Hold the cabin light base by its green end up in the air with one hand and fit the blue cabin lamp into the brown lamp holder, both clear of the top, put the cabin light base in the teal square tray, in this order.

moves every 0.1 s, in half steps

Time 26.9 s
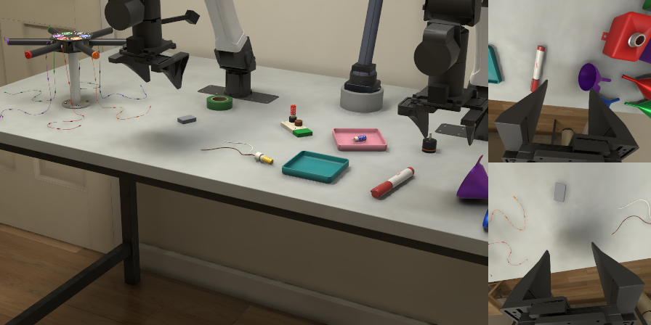C522 R459609631502600500588499453075 L589612563499600501589501454075

R500500500500500500460 L500500500500500500479
R507496503500496500460 L492496510499508503500
R517492508501492497460 L479490523499522510500
R527488509500486496500 L461486543497542518500
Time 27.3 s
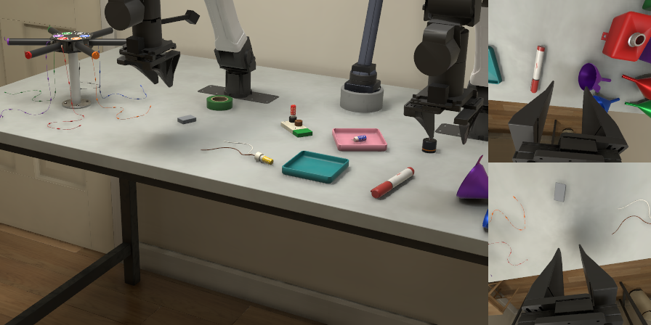C522 R460609631502600500588499453023 L589612563499600501588502452054

R535486511500480496500 L440480570498562527500
R542486507498474497500 L419476593498580534500
R547486499493470497500 L404474607498592542500
R548486494490468499500 L397480614497598544500
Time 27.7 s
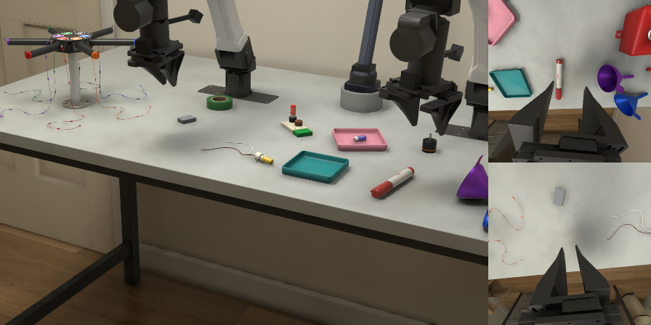C522 R464609631503600501592498461021 L580610575489599503569510429054

R550490493489468497500 L393490619499600543500
R550494493489468497500 L390498623500600545500
R550498493491468496500 L387504625500600545500
R550500493491468496500 L384510627499600548500
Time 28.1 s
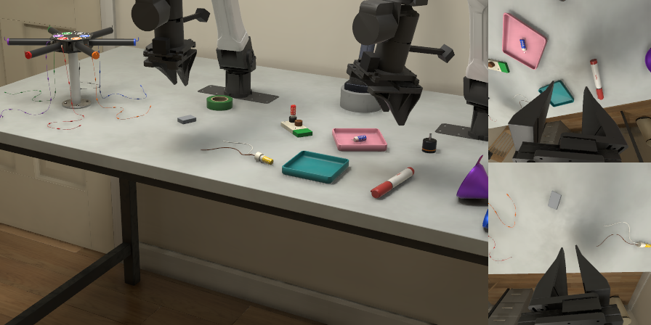C522 R469609630504600500596497472021 L569610589479597511537518409054

R550502493492470498500 L385514629499600548500
R550502493492470498500 L388524629501600547500
R548502494492470498500 L391534627503598543500
R546502495489470497500 L393540623505598542500
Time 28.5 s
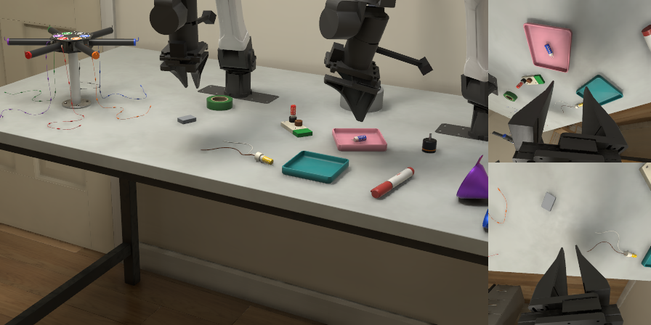C522 R476610630505600500599495485021 L554614609470592525488522403054

R545502496489470497500 L398542616505598542500
R542502495491470496500 L395542608503598543500
R539502494491468496500 L394540599503600546500
R535502492491468496500 L401540590502600548500
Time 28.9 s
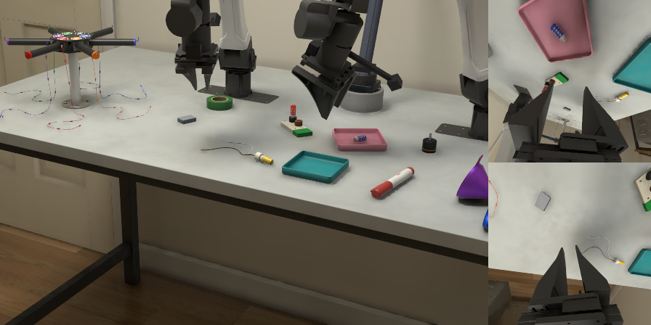C522 R481612629506600499600494497021 L542618623469587539448519416054

R533502493491468496500 L410536582502600548500
R528500496491470496500 L424534571504596547500
R524498497491472496500 L442530558505590542500
R517496497492476498500 L458532545505578535500
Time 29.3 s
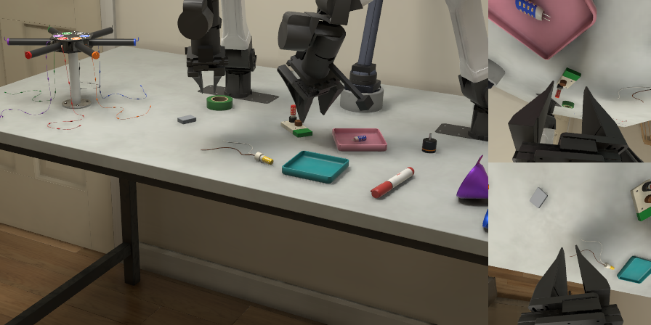C522 R485613629507600499599493508021 L535624632473582551419510442054

R512496497492480498500 L475538535504560526500
L484536527504544518500
L491528520
hold
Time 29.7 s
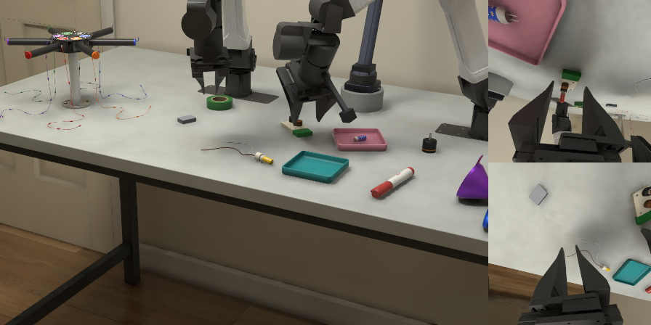C522 R485613629507600498599493513021 L533627634477580556409503458054

L497516514503512505500
R507492500
hold
hold
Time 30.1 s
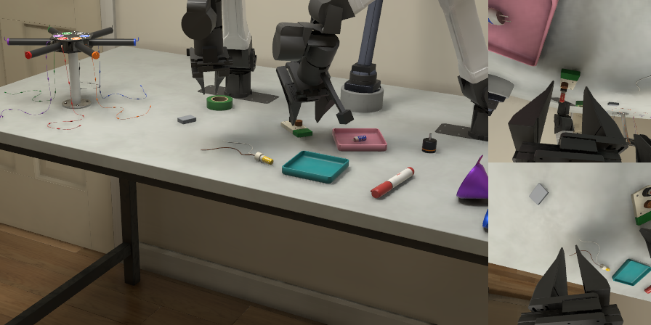C522 R485613629507600498599493514021 L532627634477579557408501461054

hold
L504514507503500498500
L505516504505496497500
L504520507508494497500
L500526512513492499500
L499534513514492500500
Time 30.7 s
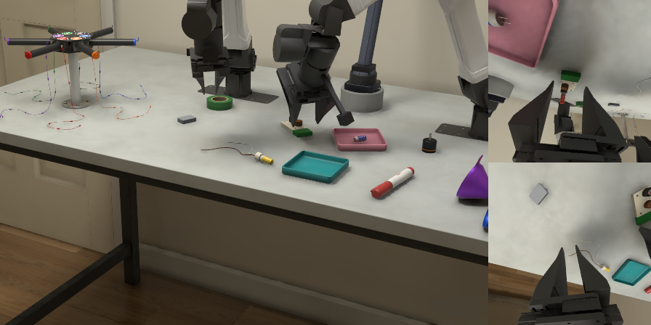C522 R485613629507600498599493514021 L533628634476579557408501460054

L495538515515492502500
L496542512
L495542508
L496540505
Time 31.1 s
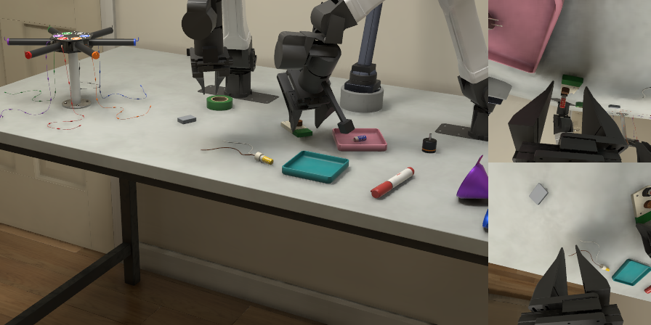C522 R485613629507600498599493514021 L533631636474576560409502458054

L497534502
hold
L498522501
hold
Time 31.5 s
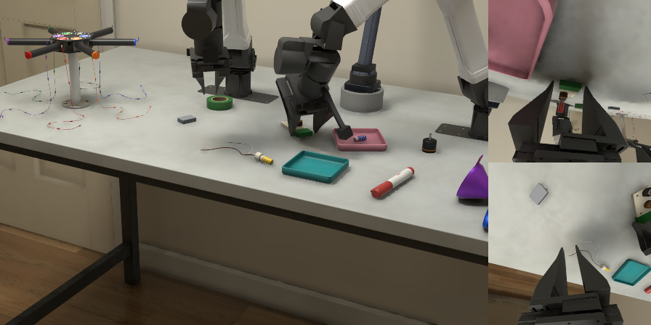C522 R485613629507600498599493514021 L532634636473575560409501458054

hold
hold
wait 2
L506516501507498496460
L506516501507498496460
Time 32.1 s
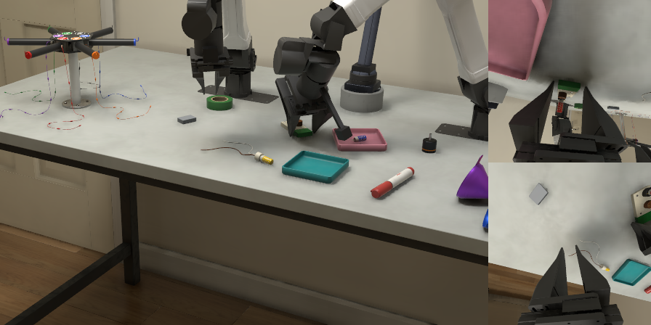C522 R485613629507600498599493514021 L531634636472575560409500458043

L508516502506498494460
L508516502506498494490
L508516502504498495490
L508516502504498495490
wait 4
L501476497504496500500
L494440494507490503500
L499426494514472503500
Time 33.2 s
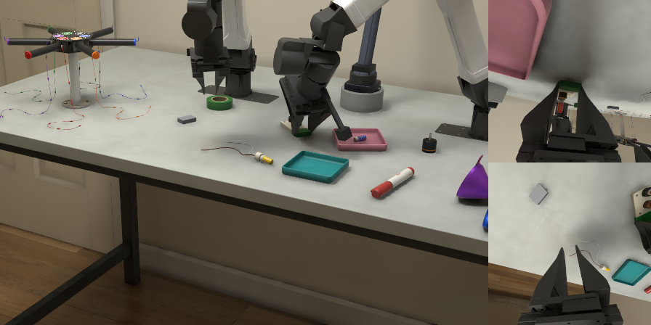C522 R485613629507600498599493514021 L531633636473575560410501457035

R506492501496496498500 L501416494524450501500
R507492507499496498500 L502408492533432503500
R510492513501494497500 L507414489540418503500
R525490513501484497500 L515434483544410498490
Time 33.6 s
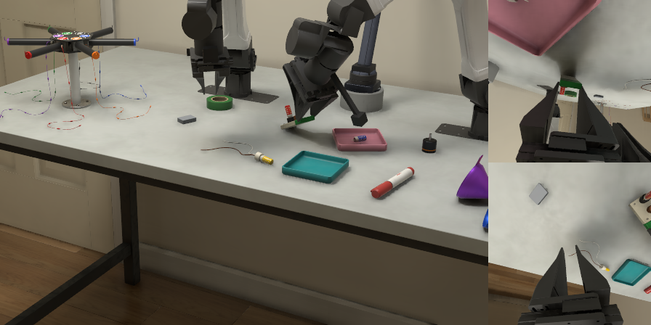C522 R485613629507600498599493515021 L533623634458569558422506437037

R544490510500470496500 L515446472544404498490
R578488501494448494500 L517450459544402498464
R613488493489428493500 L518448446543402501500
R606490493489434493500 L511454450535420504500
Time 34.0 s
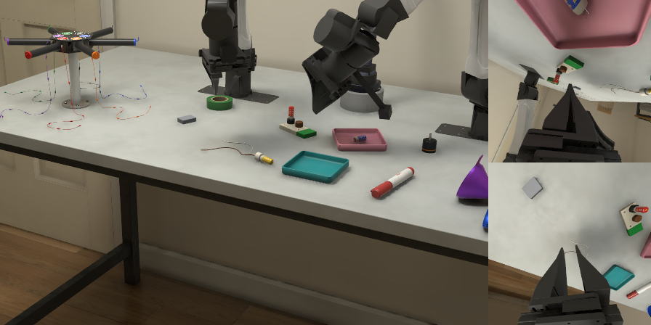C522 R492613628508600499596493528021 L537619630441563551448519417000

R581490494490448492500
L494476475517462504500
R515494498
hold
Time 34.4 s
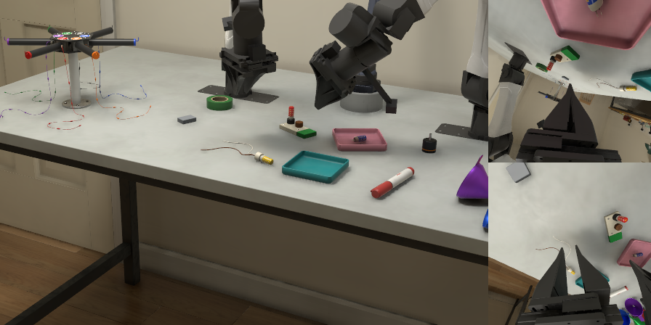C522 R502612627511599499588491547021 L538616626430557543467528410000

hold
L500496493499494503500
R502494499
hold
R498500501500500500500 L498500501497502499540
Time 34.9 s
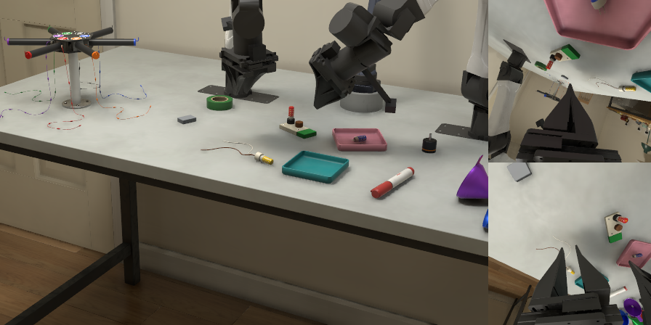C522 R502613627511599499587491548021 L537615626429557542469529410000

R494498501497500499500 L493504507492512498540
R487496506496498500500 L486510516485524498540
R481496507 L479518527472542496529
R476496510 L473526536463558497500
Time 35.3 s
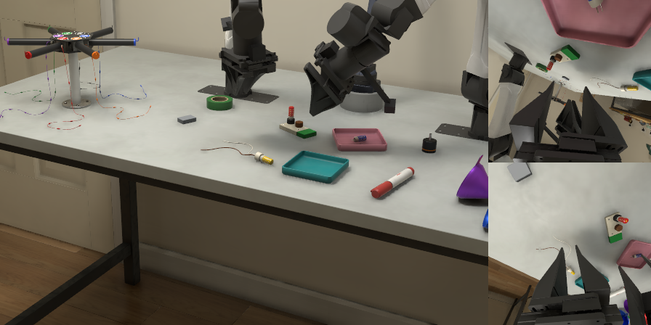C522 R501613628511599499587491548021 L537616628432558545464526411054

R474494511 L476536541455572495500
R475490509 L485544536452576495500
R479490508 L495550527453574492500
R483492506 L505554516455568493500
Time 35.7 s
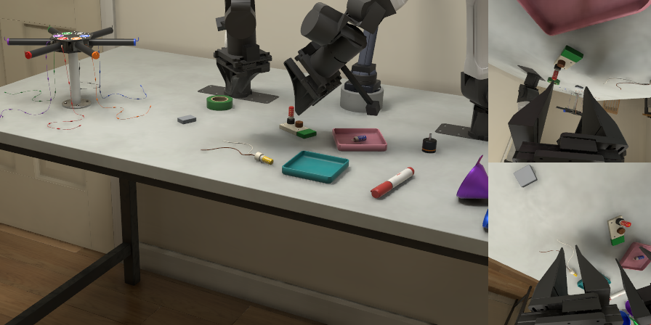C522 R498613629511599499587491548021 L532619633445566552440512421054

R487494506 L514558508464556492500
L518558503472542494500
L518548498
L512534497
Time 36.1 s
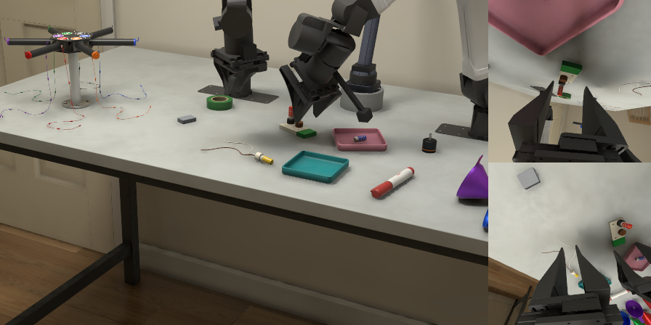C522 R497613630511599499587491548021 L533625635457573553426505433054

hold
hold
hold
hold
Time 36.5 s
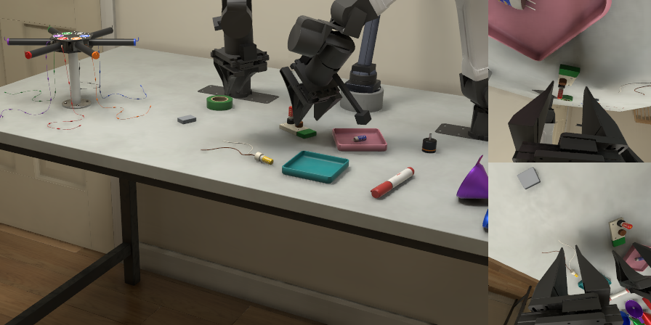C522 R497613630511599499587491549021 L533626634459575552423501437054

hold
L506516501
L504520502498502497500
L504526502498504497500
L505534504497504495500
L505546504
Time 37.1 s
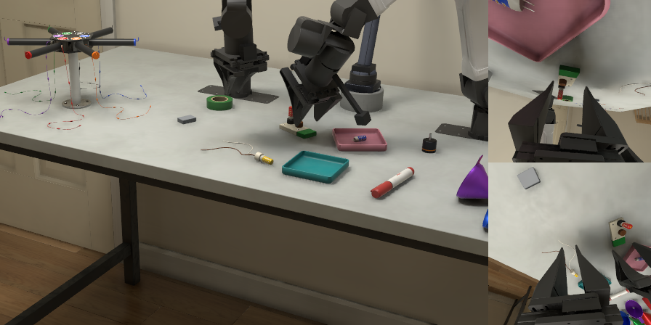C522 R497613630511599499587491549021 L533627634459575552422501437054

L507554503497506495500
L507556503
L506554501
L503544501
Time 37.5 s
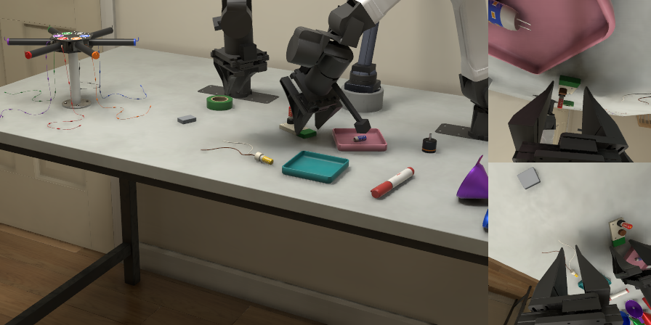C522 R497613630511599499587491549021 L534632635461576553422503438054

L500536500
hold
hold
hold
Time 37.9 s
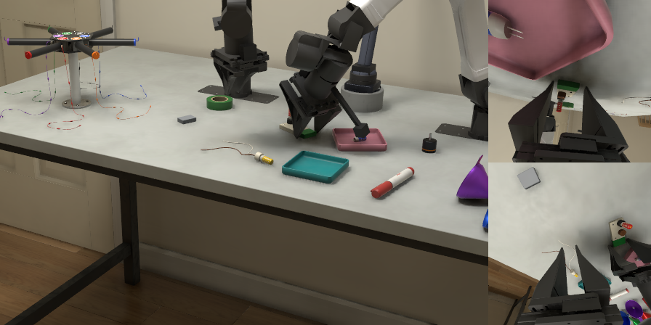C522 R497613630511599499587491549021 L533633635461575553421502438054

hold
hold
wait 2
L506520501498502497460
L506520501498502497460
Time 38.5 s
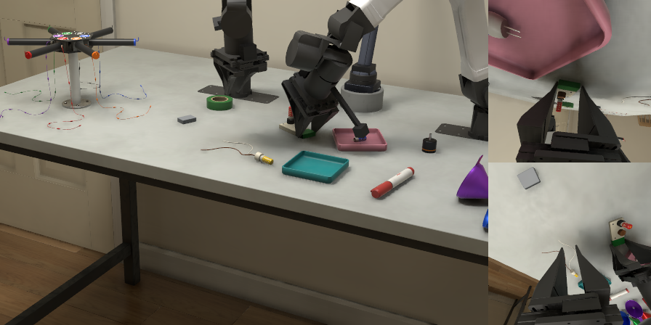C522 R497613630511599499587491549021 L533633634460575553421502438035

L506520501498502497460
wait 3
L499476498501496502500
L493438497505490504500
L497420495517470504500
L503410493527448505500
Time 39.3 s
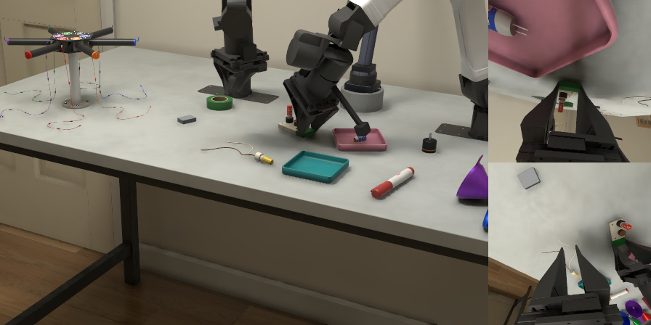C522 R497613630511599499587491549021 L534631634459575552424504435035

R500486500494498499500 L504400488536430508500
R509478499493494497500 L511408476545416507500
R527474497492484495500 L523432462550406504500
R552474493492468495500 L531448448550402501500
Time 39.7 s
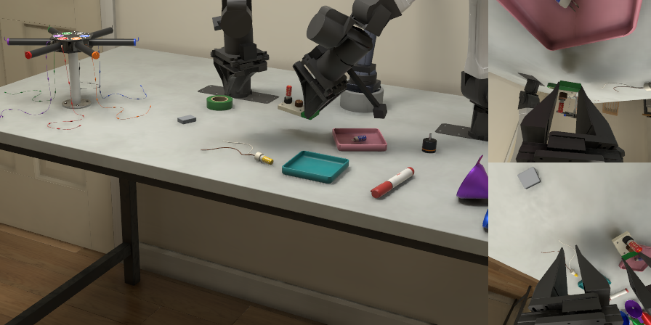C522 R498613630511599499586491550021 L536620630442567546448512416035

R594484484491446494500 L537448432553402505500
R637496473490424492500 L546444419554402507500
R670504469488408489500 L562446400552404508500
R686516469490400487500 L578454387552406508500
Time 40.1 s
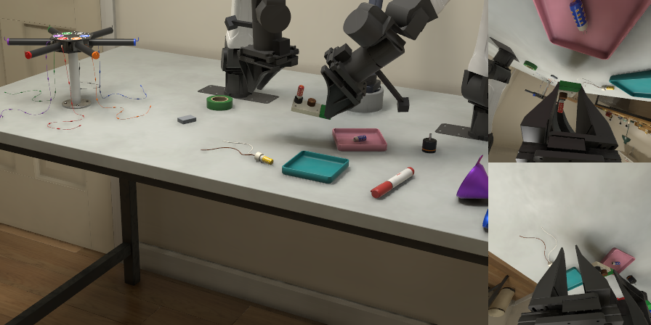C522 R514611627513599498568492573021 L544616619425560529487530406035

R691532470491398489500 L591464377549412507500
R691542470491396489500 L599474372547420508500
R686548469490396487500 L596476367539432509500
R680552467487394487500 L589474367531446511500
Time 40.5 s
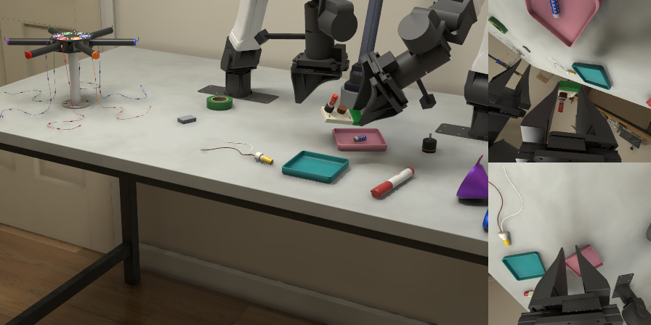C522 R538616625516599503530492595021 L557613598416555507522546414035

R667556469487392487500 L576476391524460511500
R647560474490392487500 L561476420520474509500
R613566484494398490500 L536478452
R578564493495406492500 L516480476509496506500
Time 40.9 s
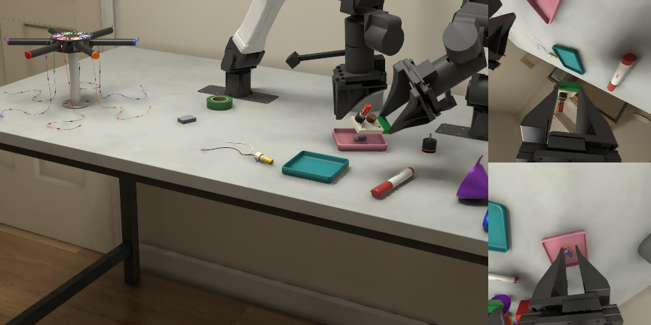C522 R557623623518598507487495599021 L566611586415552497535553423035

R551538499492422491500
R533510496488438489500
R520498497489456490500
R513492499
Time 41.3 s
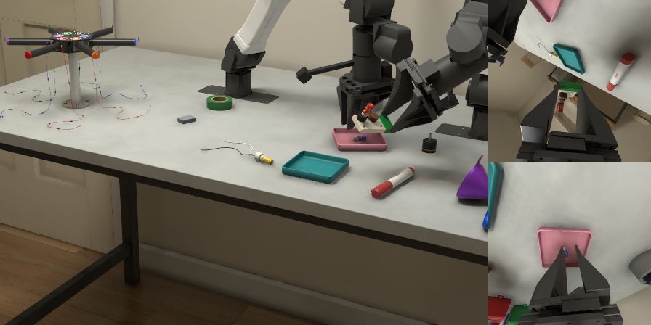C522 R561627623518598509462498592021 L567611586415552497535554423035

hold
hold
hold
R510482501
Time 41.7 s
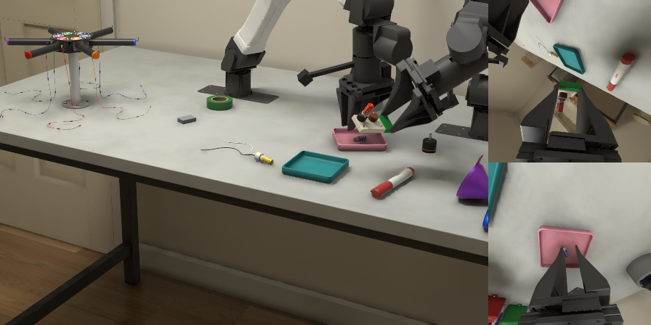C522 R561627623518598509458499591021 L567611586415552498535554423035

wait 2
R512494497497496495500
R517504494500496496500
R526506493499494494500
R538504493496490490500
R547494496492486484500
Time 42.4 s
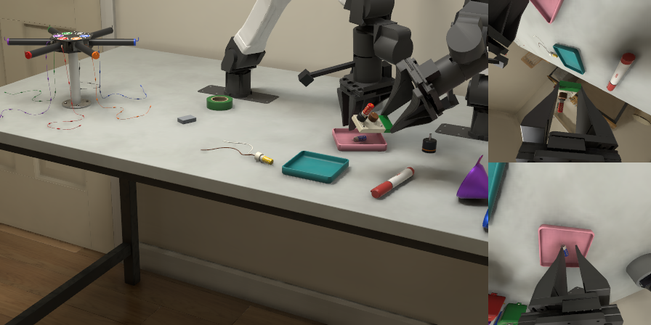C522 R562627623519598509457500590021 L567611586415552498535554423035

R555488501489482479500
R550492501489482479500
R542494502490484480500
R528494504
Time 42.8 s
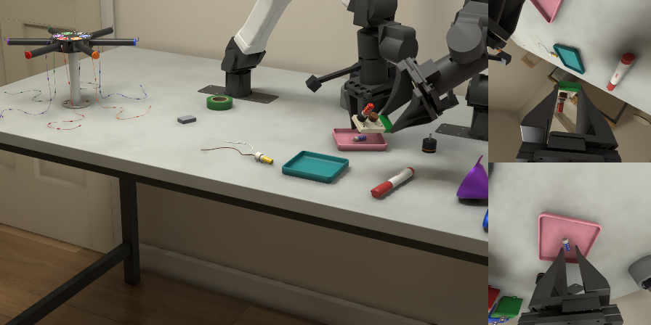C522 R567629623524597508452505587021 L567611586415552498535554423035

R522486501
hold
hold
hold
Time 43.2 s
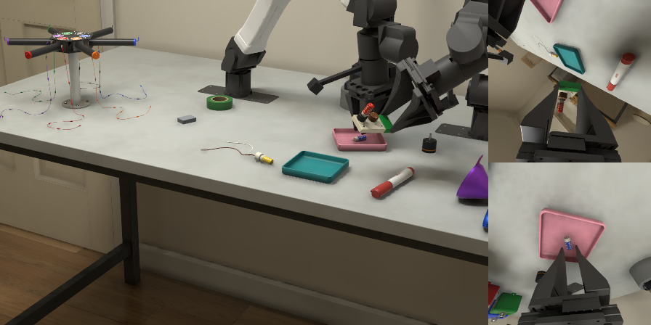C522 R568629622526596507451507587021 L567611586415552498535554423035

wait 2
R503484501497500495500
R499484498499504494500
R501488497499506494500
R501496497
R500518500501506494500
R499540503506506499500
R499544506
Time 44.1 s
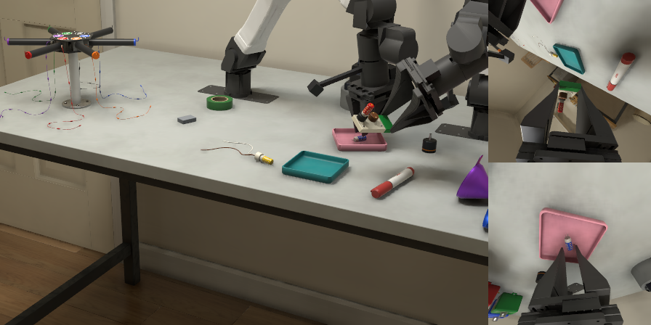C522 R568630622527596507452507587021 L567611586415552498535554423035

R499540503
hold
hold
hold
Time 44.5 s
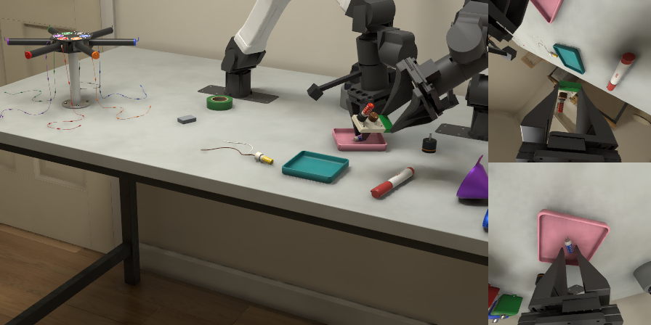C522 R568632622528596506452508588021 L567611586415552498535554423035

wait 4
R492524503505502504500
R488526500503500505500
R486528500
R483530499
R483532499
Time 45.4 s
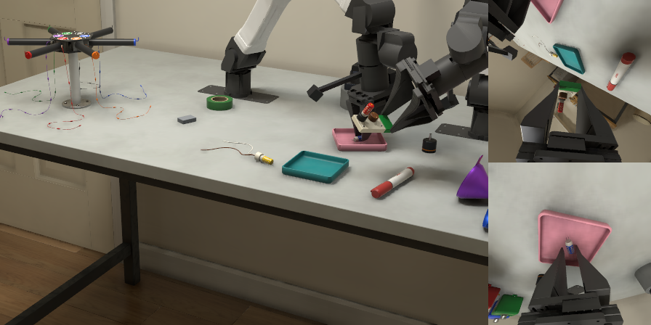C522 R568632622528596506452508588021 L567611586415552497535554423035

R484530501503500505500
hold
hold
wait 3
R493522500500500504497
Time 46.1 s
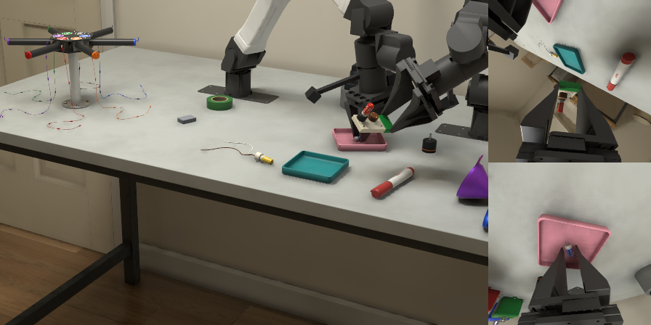C522 R567633622527596506453508588021 L567611586415552497535554423035

R493522500501500506496
hold
R491522501503500505497
hold
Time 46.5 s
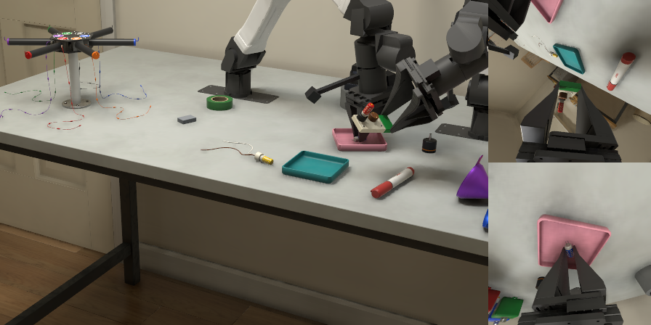C522 R567633622527596506453508588014 L567611586415552497535554423035

R493522500502500503497
hold
R494520501502498503497
hold
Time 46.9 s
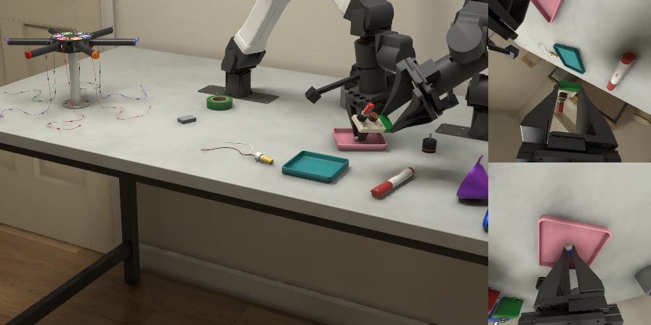C522 R567633622527596506453508588011 L567611586415552497535554423035

hold
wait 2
R497474495498500501495 L475492497499502503500
R497430492494502494500 L448492497498500501500
R494400494496512479500 L413492505
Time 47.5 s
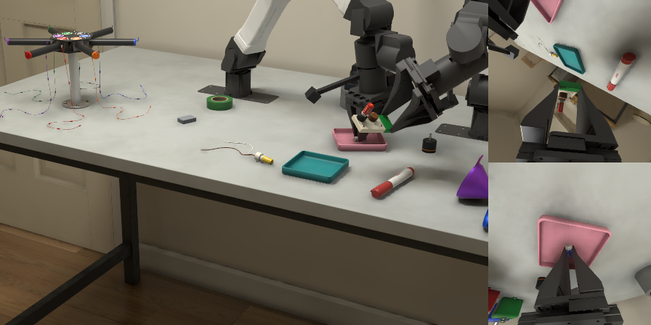C522 R567633621527596506453508588011 L567611586414552498535554423035

R485372495497526462500 L382494515
R469348491496538441500 L370502534498494501500
R449338490498548428500 L373510554503484501500
R425354493502552423500 L388502566507460507500
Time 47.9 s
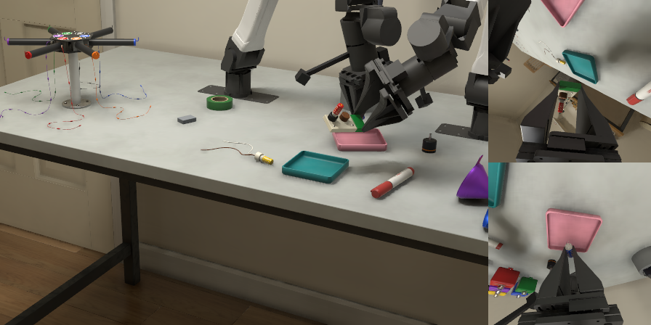C522 R563618620542591499465517592011 L552612593415553503532555423035

R415374492505550421500 L406494576513436513500
R415388485505548421500 L429494590522414517500
R420396477503546418500 L445484593526398519500
R443410472500542417500 L460474587525390522500
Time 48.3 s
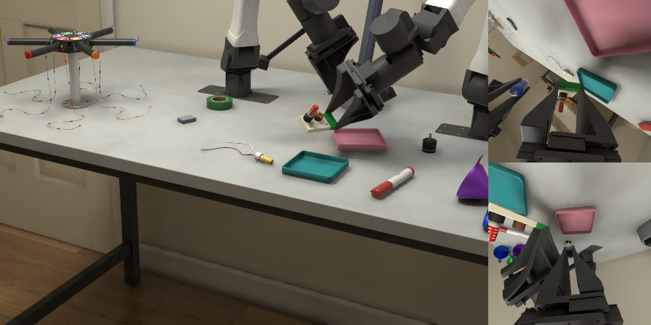C522 R548603617564575486495523597011 L542616610417555492546559434035

R472428470498538418500 L474474575525388525500
R510452478498528428500 L483468556523398526500
R539468480496520441500 L487462536520414525500
R548470479493510455500 L490458514515436524500
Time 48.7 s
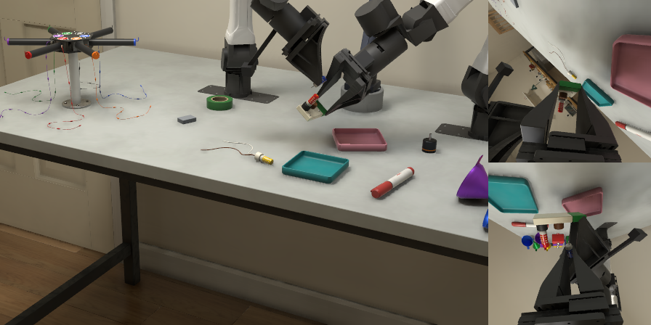C522 R542599615578558475517519597011 L538614623420553470560566456035

hold
L500472481506466513500
L500476481
hold
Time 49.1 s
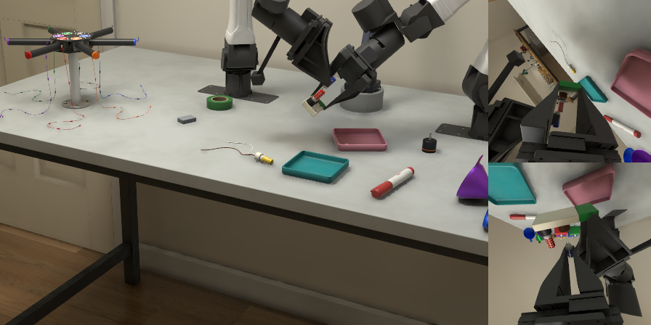C522 R546597612584546471523518596011 L538612624425549456564572472035

hold
hold
R508488509497498495500
hold
hold
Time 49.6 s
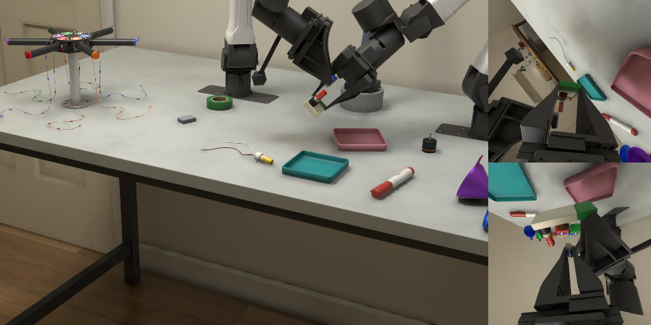C522 R547596612584545470524518595011 L538612623426549455564573474035

R505492508498500497500
R501494506497502499500
R500500504496504500500
R499504506494508501500
R497510502491510501500
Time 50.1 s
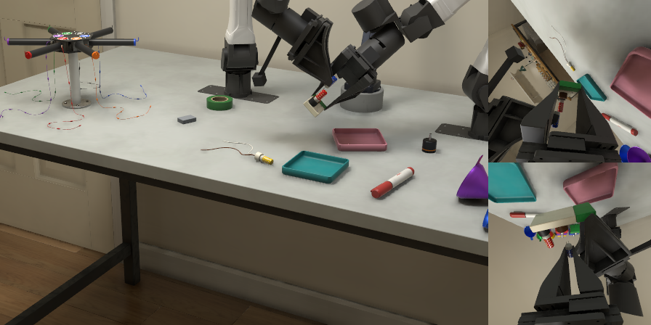C522 R547597612584545470524518595011 L538612623426549455564573474035

R494516501489512502500
R491522496491510501500
R489528490494506501500
R491522489
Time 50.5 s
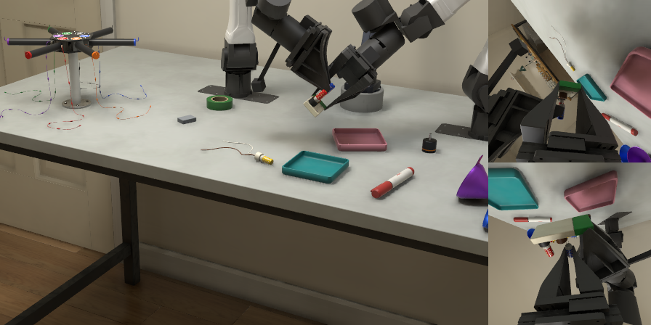C522 R546601613583546467527519594011 L538612623426549455564573474035

hold
hold
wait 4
R493514497 L496488500499498503500
R491514496499502503500 L497494502501500502500
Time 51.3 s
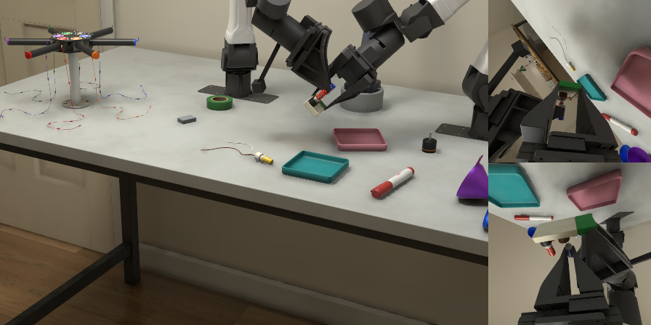C522 R546601612583545465528521594011 L538612624426549455564573474035

R487516494
R484518493498504504500
R483518492
R484520493498504504500
R484524493499504506500 L497492499499498503500
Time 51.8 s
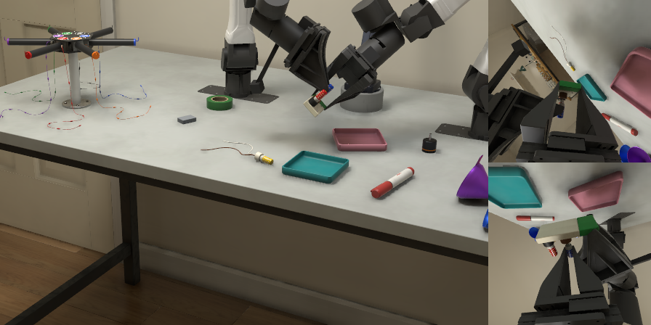C522 R544601612582545465528522593011 L538612624426549455564573474035

R482530494501506506500 L495488496
R469548496507512512500 L495478484495492508500
R456568497513518518500 L494466475495488510500
R454572498514520519500 L493464474493488511500
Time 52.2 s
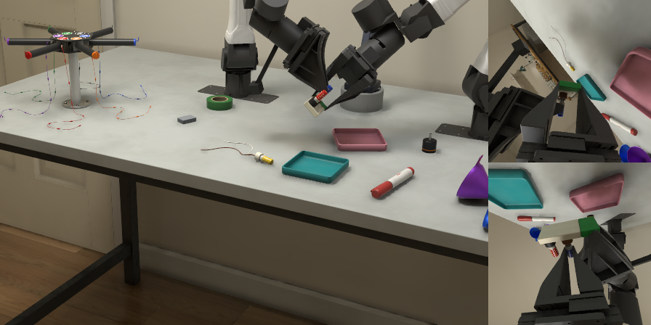C522 R544602612582545464529522593011 L538612623426549454564572474035

hold
hold
hold
hold
R454566498517520520500
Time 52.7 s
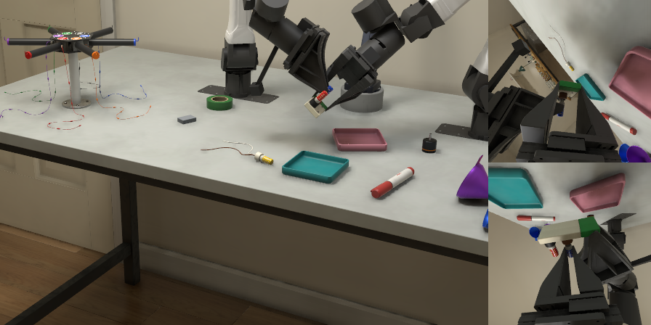C522 R544602611582545464529523593011 L538612623427550454565572474035

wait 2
R465550501512516516500 L493470481495490510500
R473536503509514511500 L496474482495492508500
R477534505 L496476482495490508500
R478534509511512510500 L494474480
R479536511 L496472479494490509500
R475540513 L494470475494488509500
R464554513516518514500 L494462471491486513500
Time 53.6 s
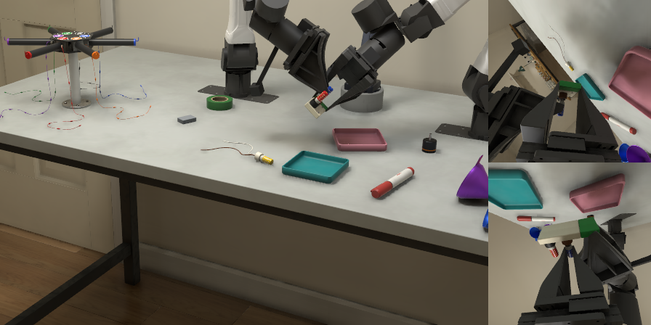C522 R544602612582544464529522593011 L539612623427550454565571475035

R450570515522522519500 L494452464491482515500
R434588515527528524500 L494444457487478517500
R419606518532532529500 L494436452487474520500
R405624522537538533500 L494426445484472524500
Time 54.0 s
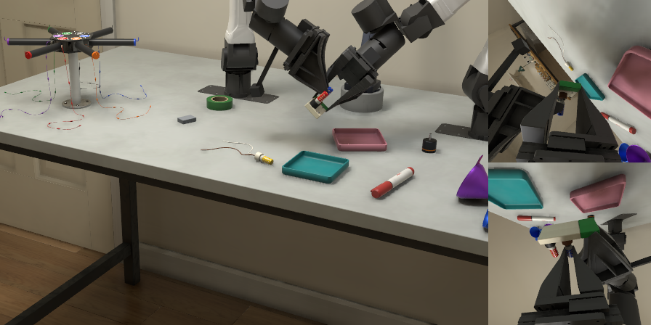C522 R544603612582544463529523593011 L539612622427550453565571475035

R391640526543542539500 L492418439484468527500
R378656531548548543500 L494408433483466529500
R367666536553550547500 L493400429480462532500
R370662537553548547500 L493400429
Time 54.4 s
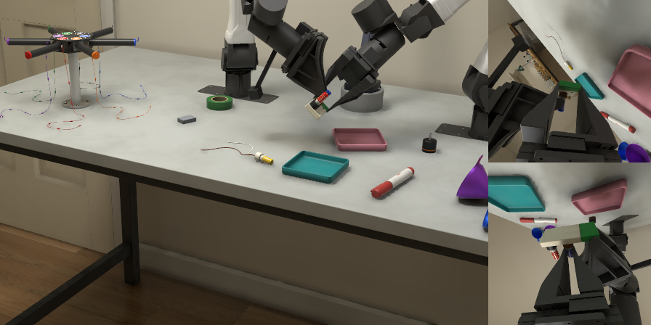C522 R543605612581544462531522592011 L539612622428550452566571475035

hold
hold
hold
R395630528544540541500 L493416443485470528500
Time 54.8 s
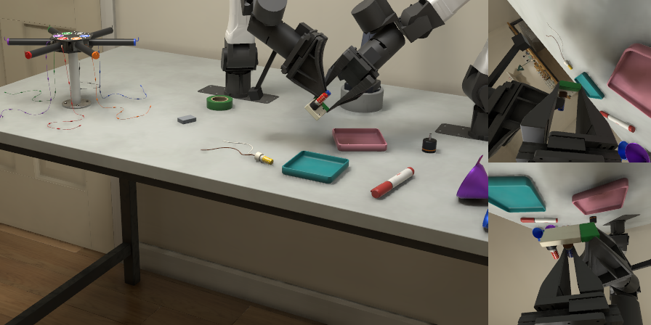C522 R542605612581544462532522592011 L539612621428550451566571475035

R416604517535532533500 L493432455488476522500
R438578510525524525500 L493448467490482518500
R459552507517516515500 L495464477493488511500
R479526504510508508500 L497480488497494507500
R498502504501500502500 L499492498498498501500
R509484504498494497500 L501502506502502499500
R518470506493490493500 L503508512502504496500
R519468507493490493500 L505510511504506495500
R516472507 L504508510502504496500
R503488505498496497500 L503502501502500499500
R492502503501502502500 L501494494498498501500
R490506504504502502500 L500492493498496501500
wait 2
R492504503501502502510
R492500503501502502507
R496486500497500499500
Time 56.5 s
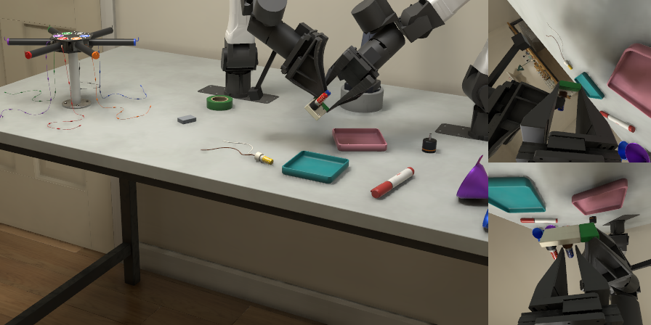C522 R543604611582543462531523592018 L539613622428550453566571475035

R493470500492498498500
R462452512491498501500
R425440528
R388438547490498504500
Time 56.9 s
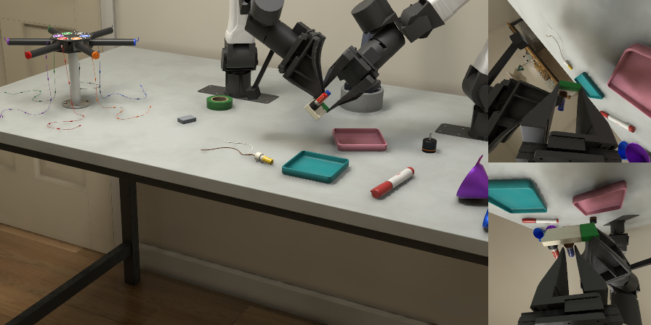C522 R541603612581543461532523592018 L539613622428550453566571475035

R368446557492498505500
R393460555 L496494498500500500500
L493496497499502498500
L491494478498504489500
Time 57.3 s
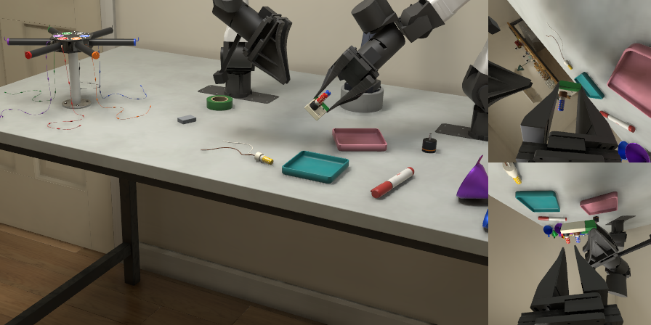C522 R523597616578544456535528590018 L539613622428550453566571475035

L486494452495508477500
L483496412491512459500
R505478508 L479498376486516440500
L483514364482520422500
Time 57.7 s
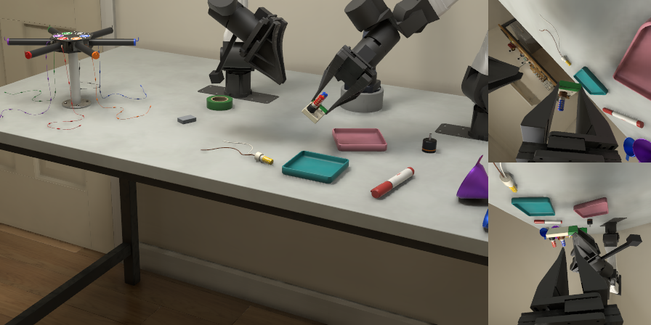C522 R522599619579545460532525591018 L537612613433556451573563473035

L493536365479524407500
L506564390479528395500
L522584418483528393500
R504476500 L537598451488526406500
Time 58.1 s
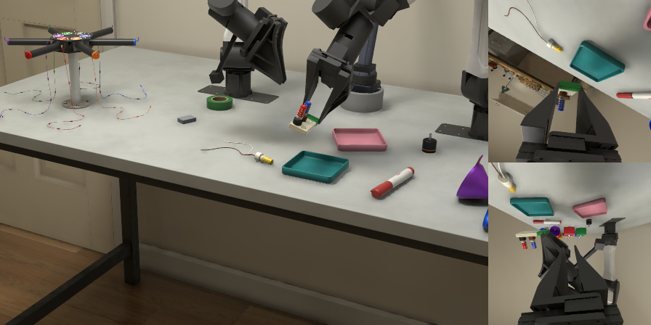C522 R522599620580545460532525592018 L531614595451571449587534464035

L549600472493520424500
L550578485495512447500
L542550488
hold
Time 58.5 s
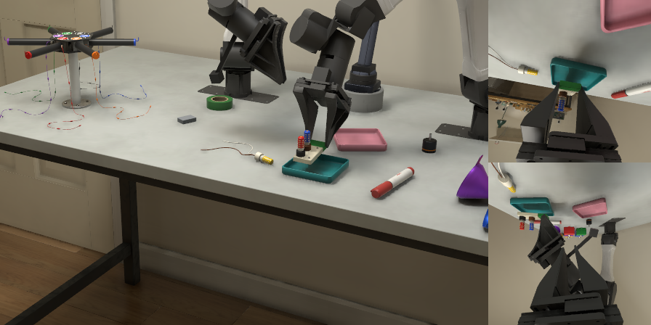C522 R523599620580545460532525592018 L536626593469582451589507456035

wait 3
L507504489
hold
hold
L505496490496498498500
L505492490494498501500
L509498487492498505500
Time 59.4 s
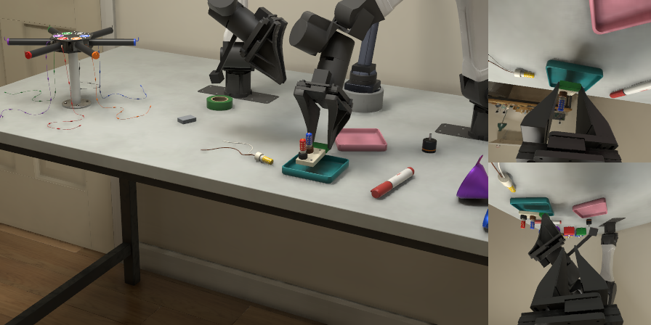C522 R523599620580545460532525592018 L536627593470582451589505455035

L513510487491498508500
L515534490490500506500
L513550494492500505500
L502544492492500505500
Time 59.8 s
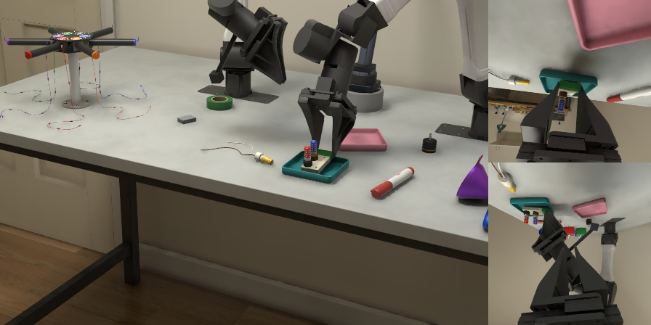C522 R523599620580545460532525592018 L539631593470581450589505455035

L497536492
L499528494
hold
hold
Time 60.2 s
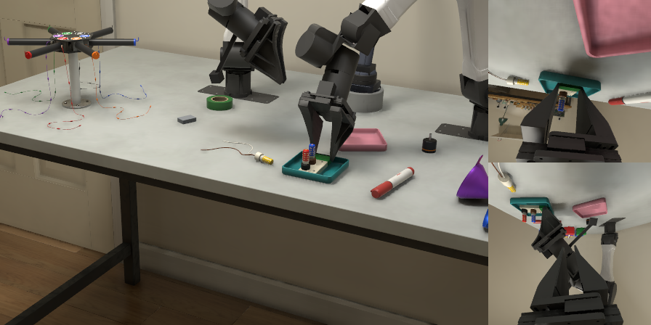C522 R523599620580545460532525592018 L537633592467578447589507455035

hold
hold
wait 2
L509520499500502496509
L508518497
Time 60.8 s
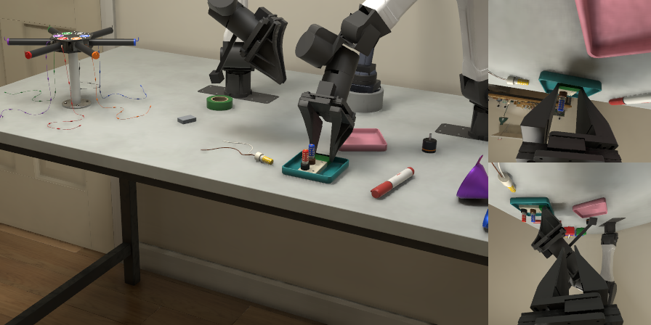C522 R523599620580545460532525592018 L537633592467578447589507455035

L507520500
L507522500500500496510
L507522500501500494505
hold
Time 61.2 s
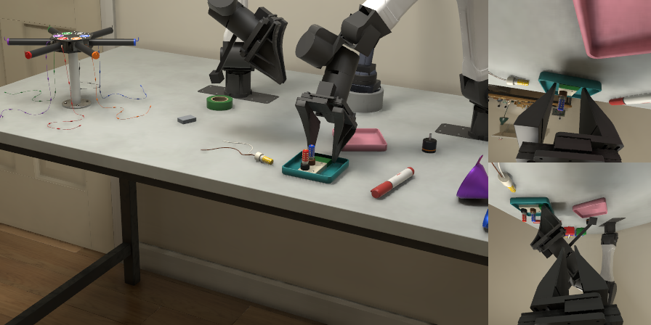C522 R523599619580545460532525592018 L537633592467578447589507455046

hold
L504516500500500496510
L496496498498498501500
L487474499497498507500
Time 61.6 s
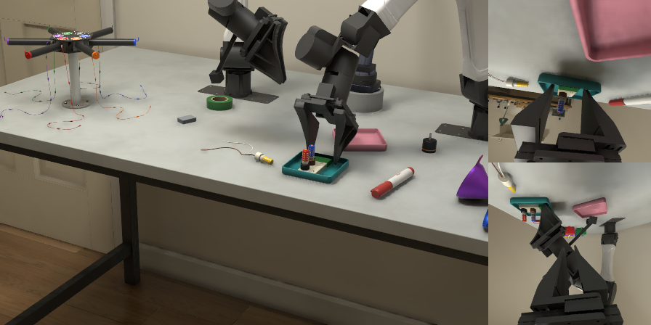C522 R523599619580545460532525592018 L537633592467578447589507455051

L488450500495496508500
L493424504
L502388515
L507356526
L513354532
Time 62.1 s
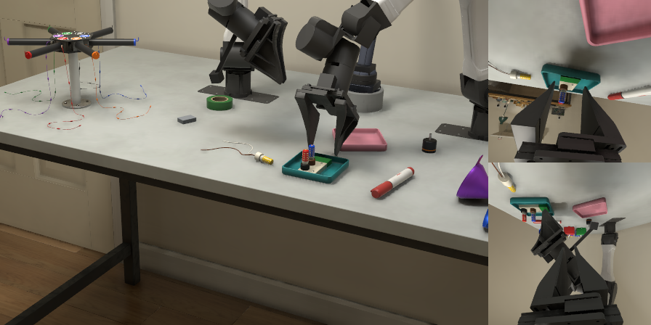C522 R523599619580545460532525592018 L537629593467578447589507455051

L518378533498498504500
L523420526
L528460518
hold
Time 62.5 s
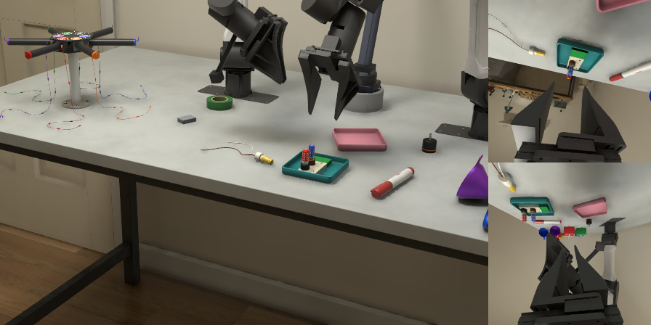C522 R523599619580545460532525592018 L537612597462575446588512455051

hold
hold
hold
hold
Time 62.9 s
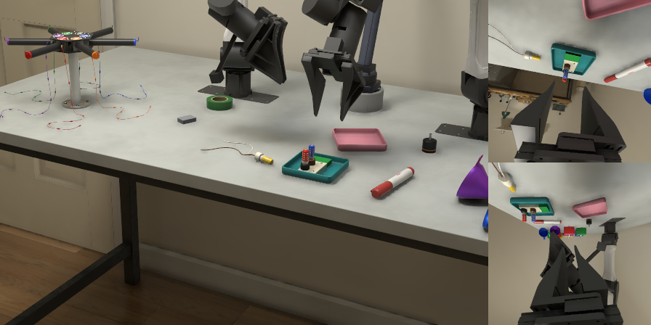C522 R523599619580545460532525591018 L540613598466578447589508455051

hold
hold
hold
hold
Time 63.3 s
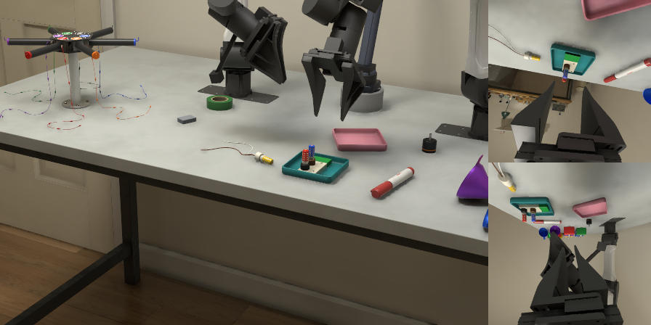C522 R523599619580545460532525591018 L540613598466578447589508455051

hold
hold
hold
hold
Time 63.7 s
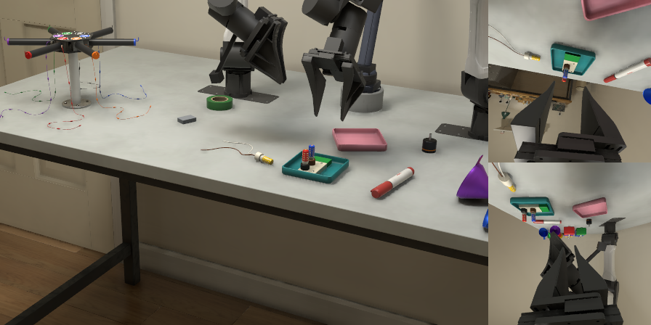C522 R523599619580545460532525591018 L540613598466578447589508455051

done
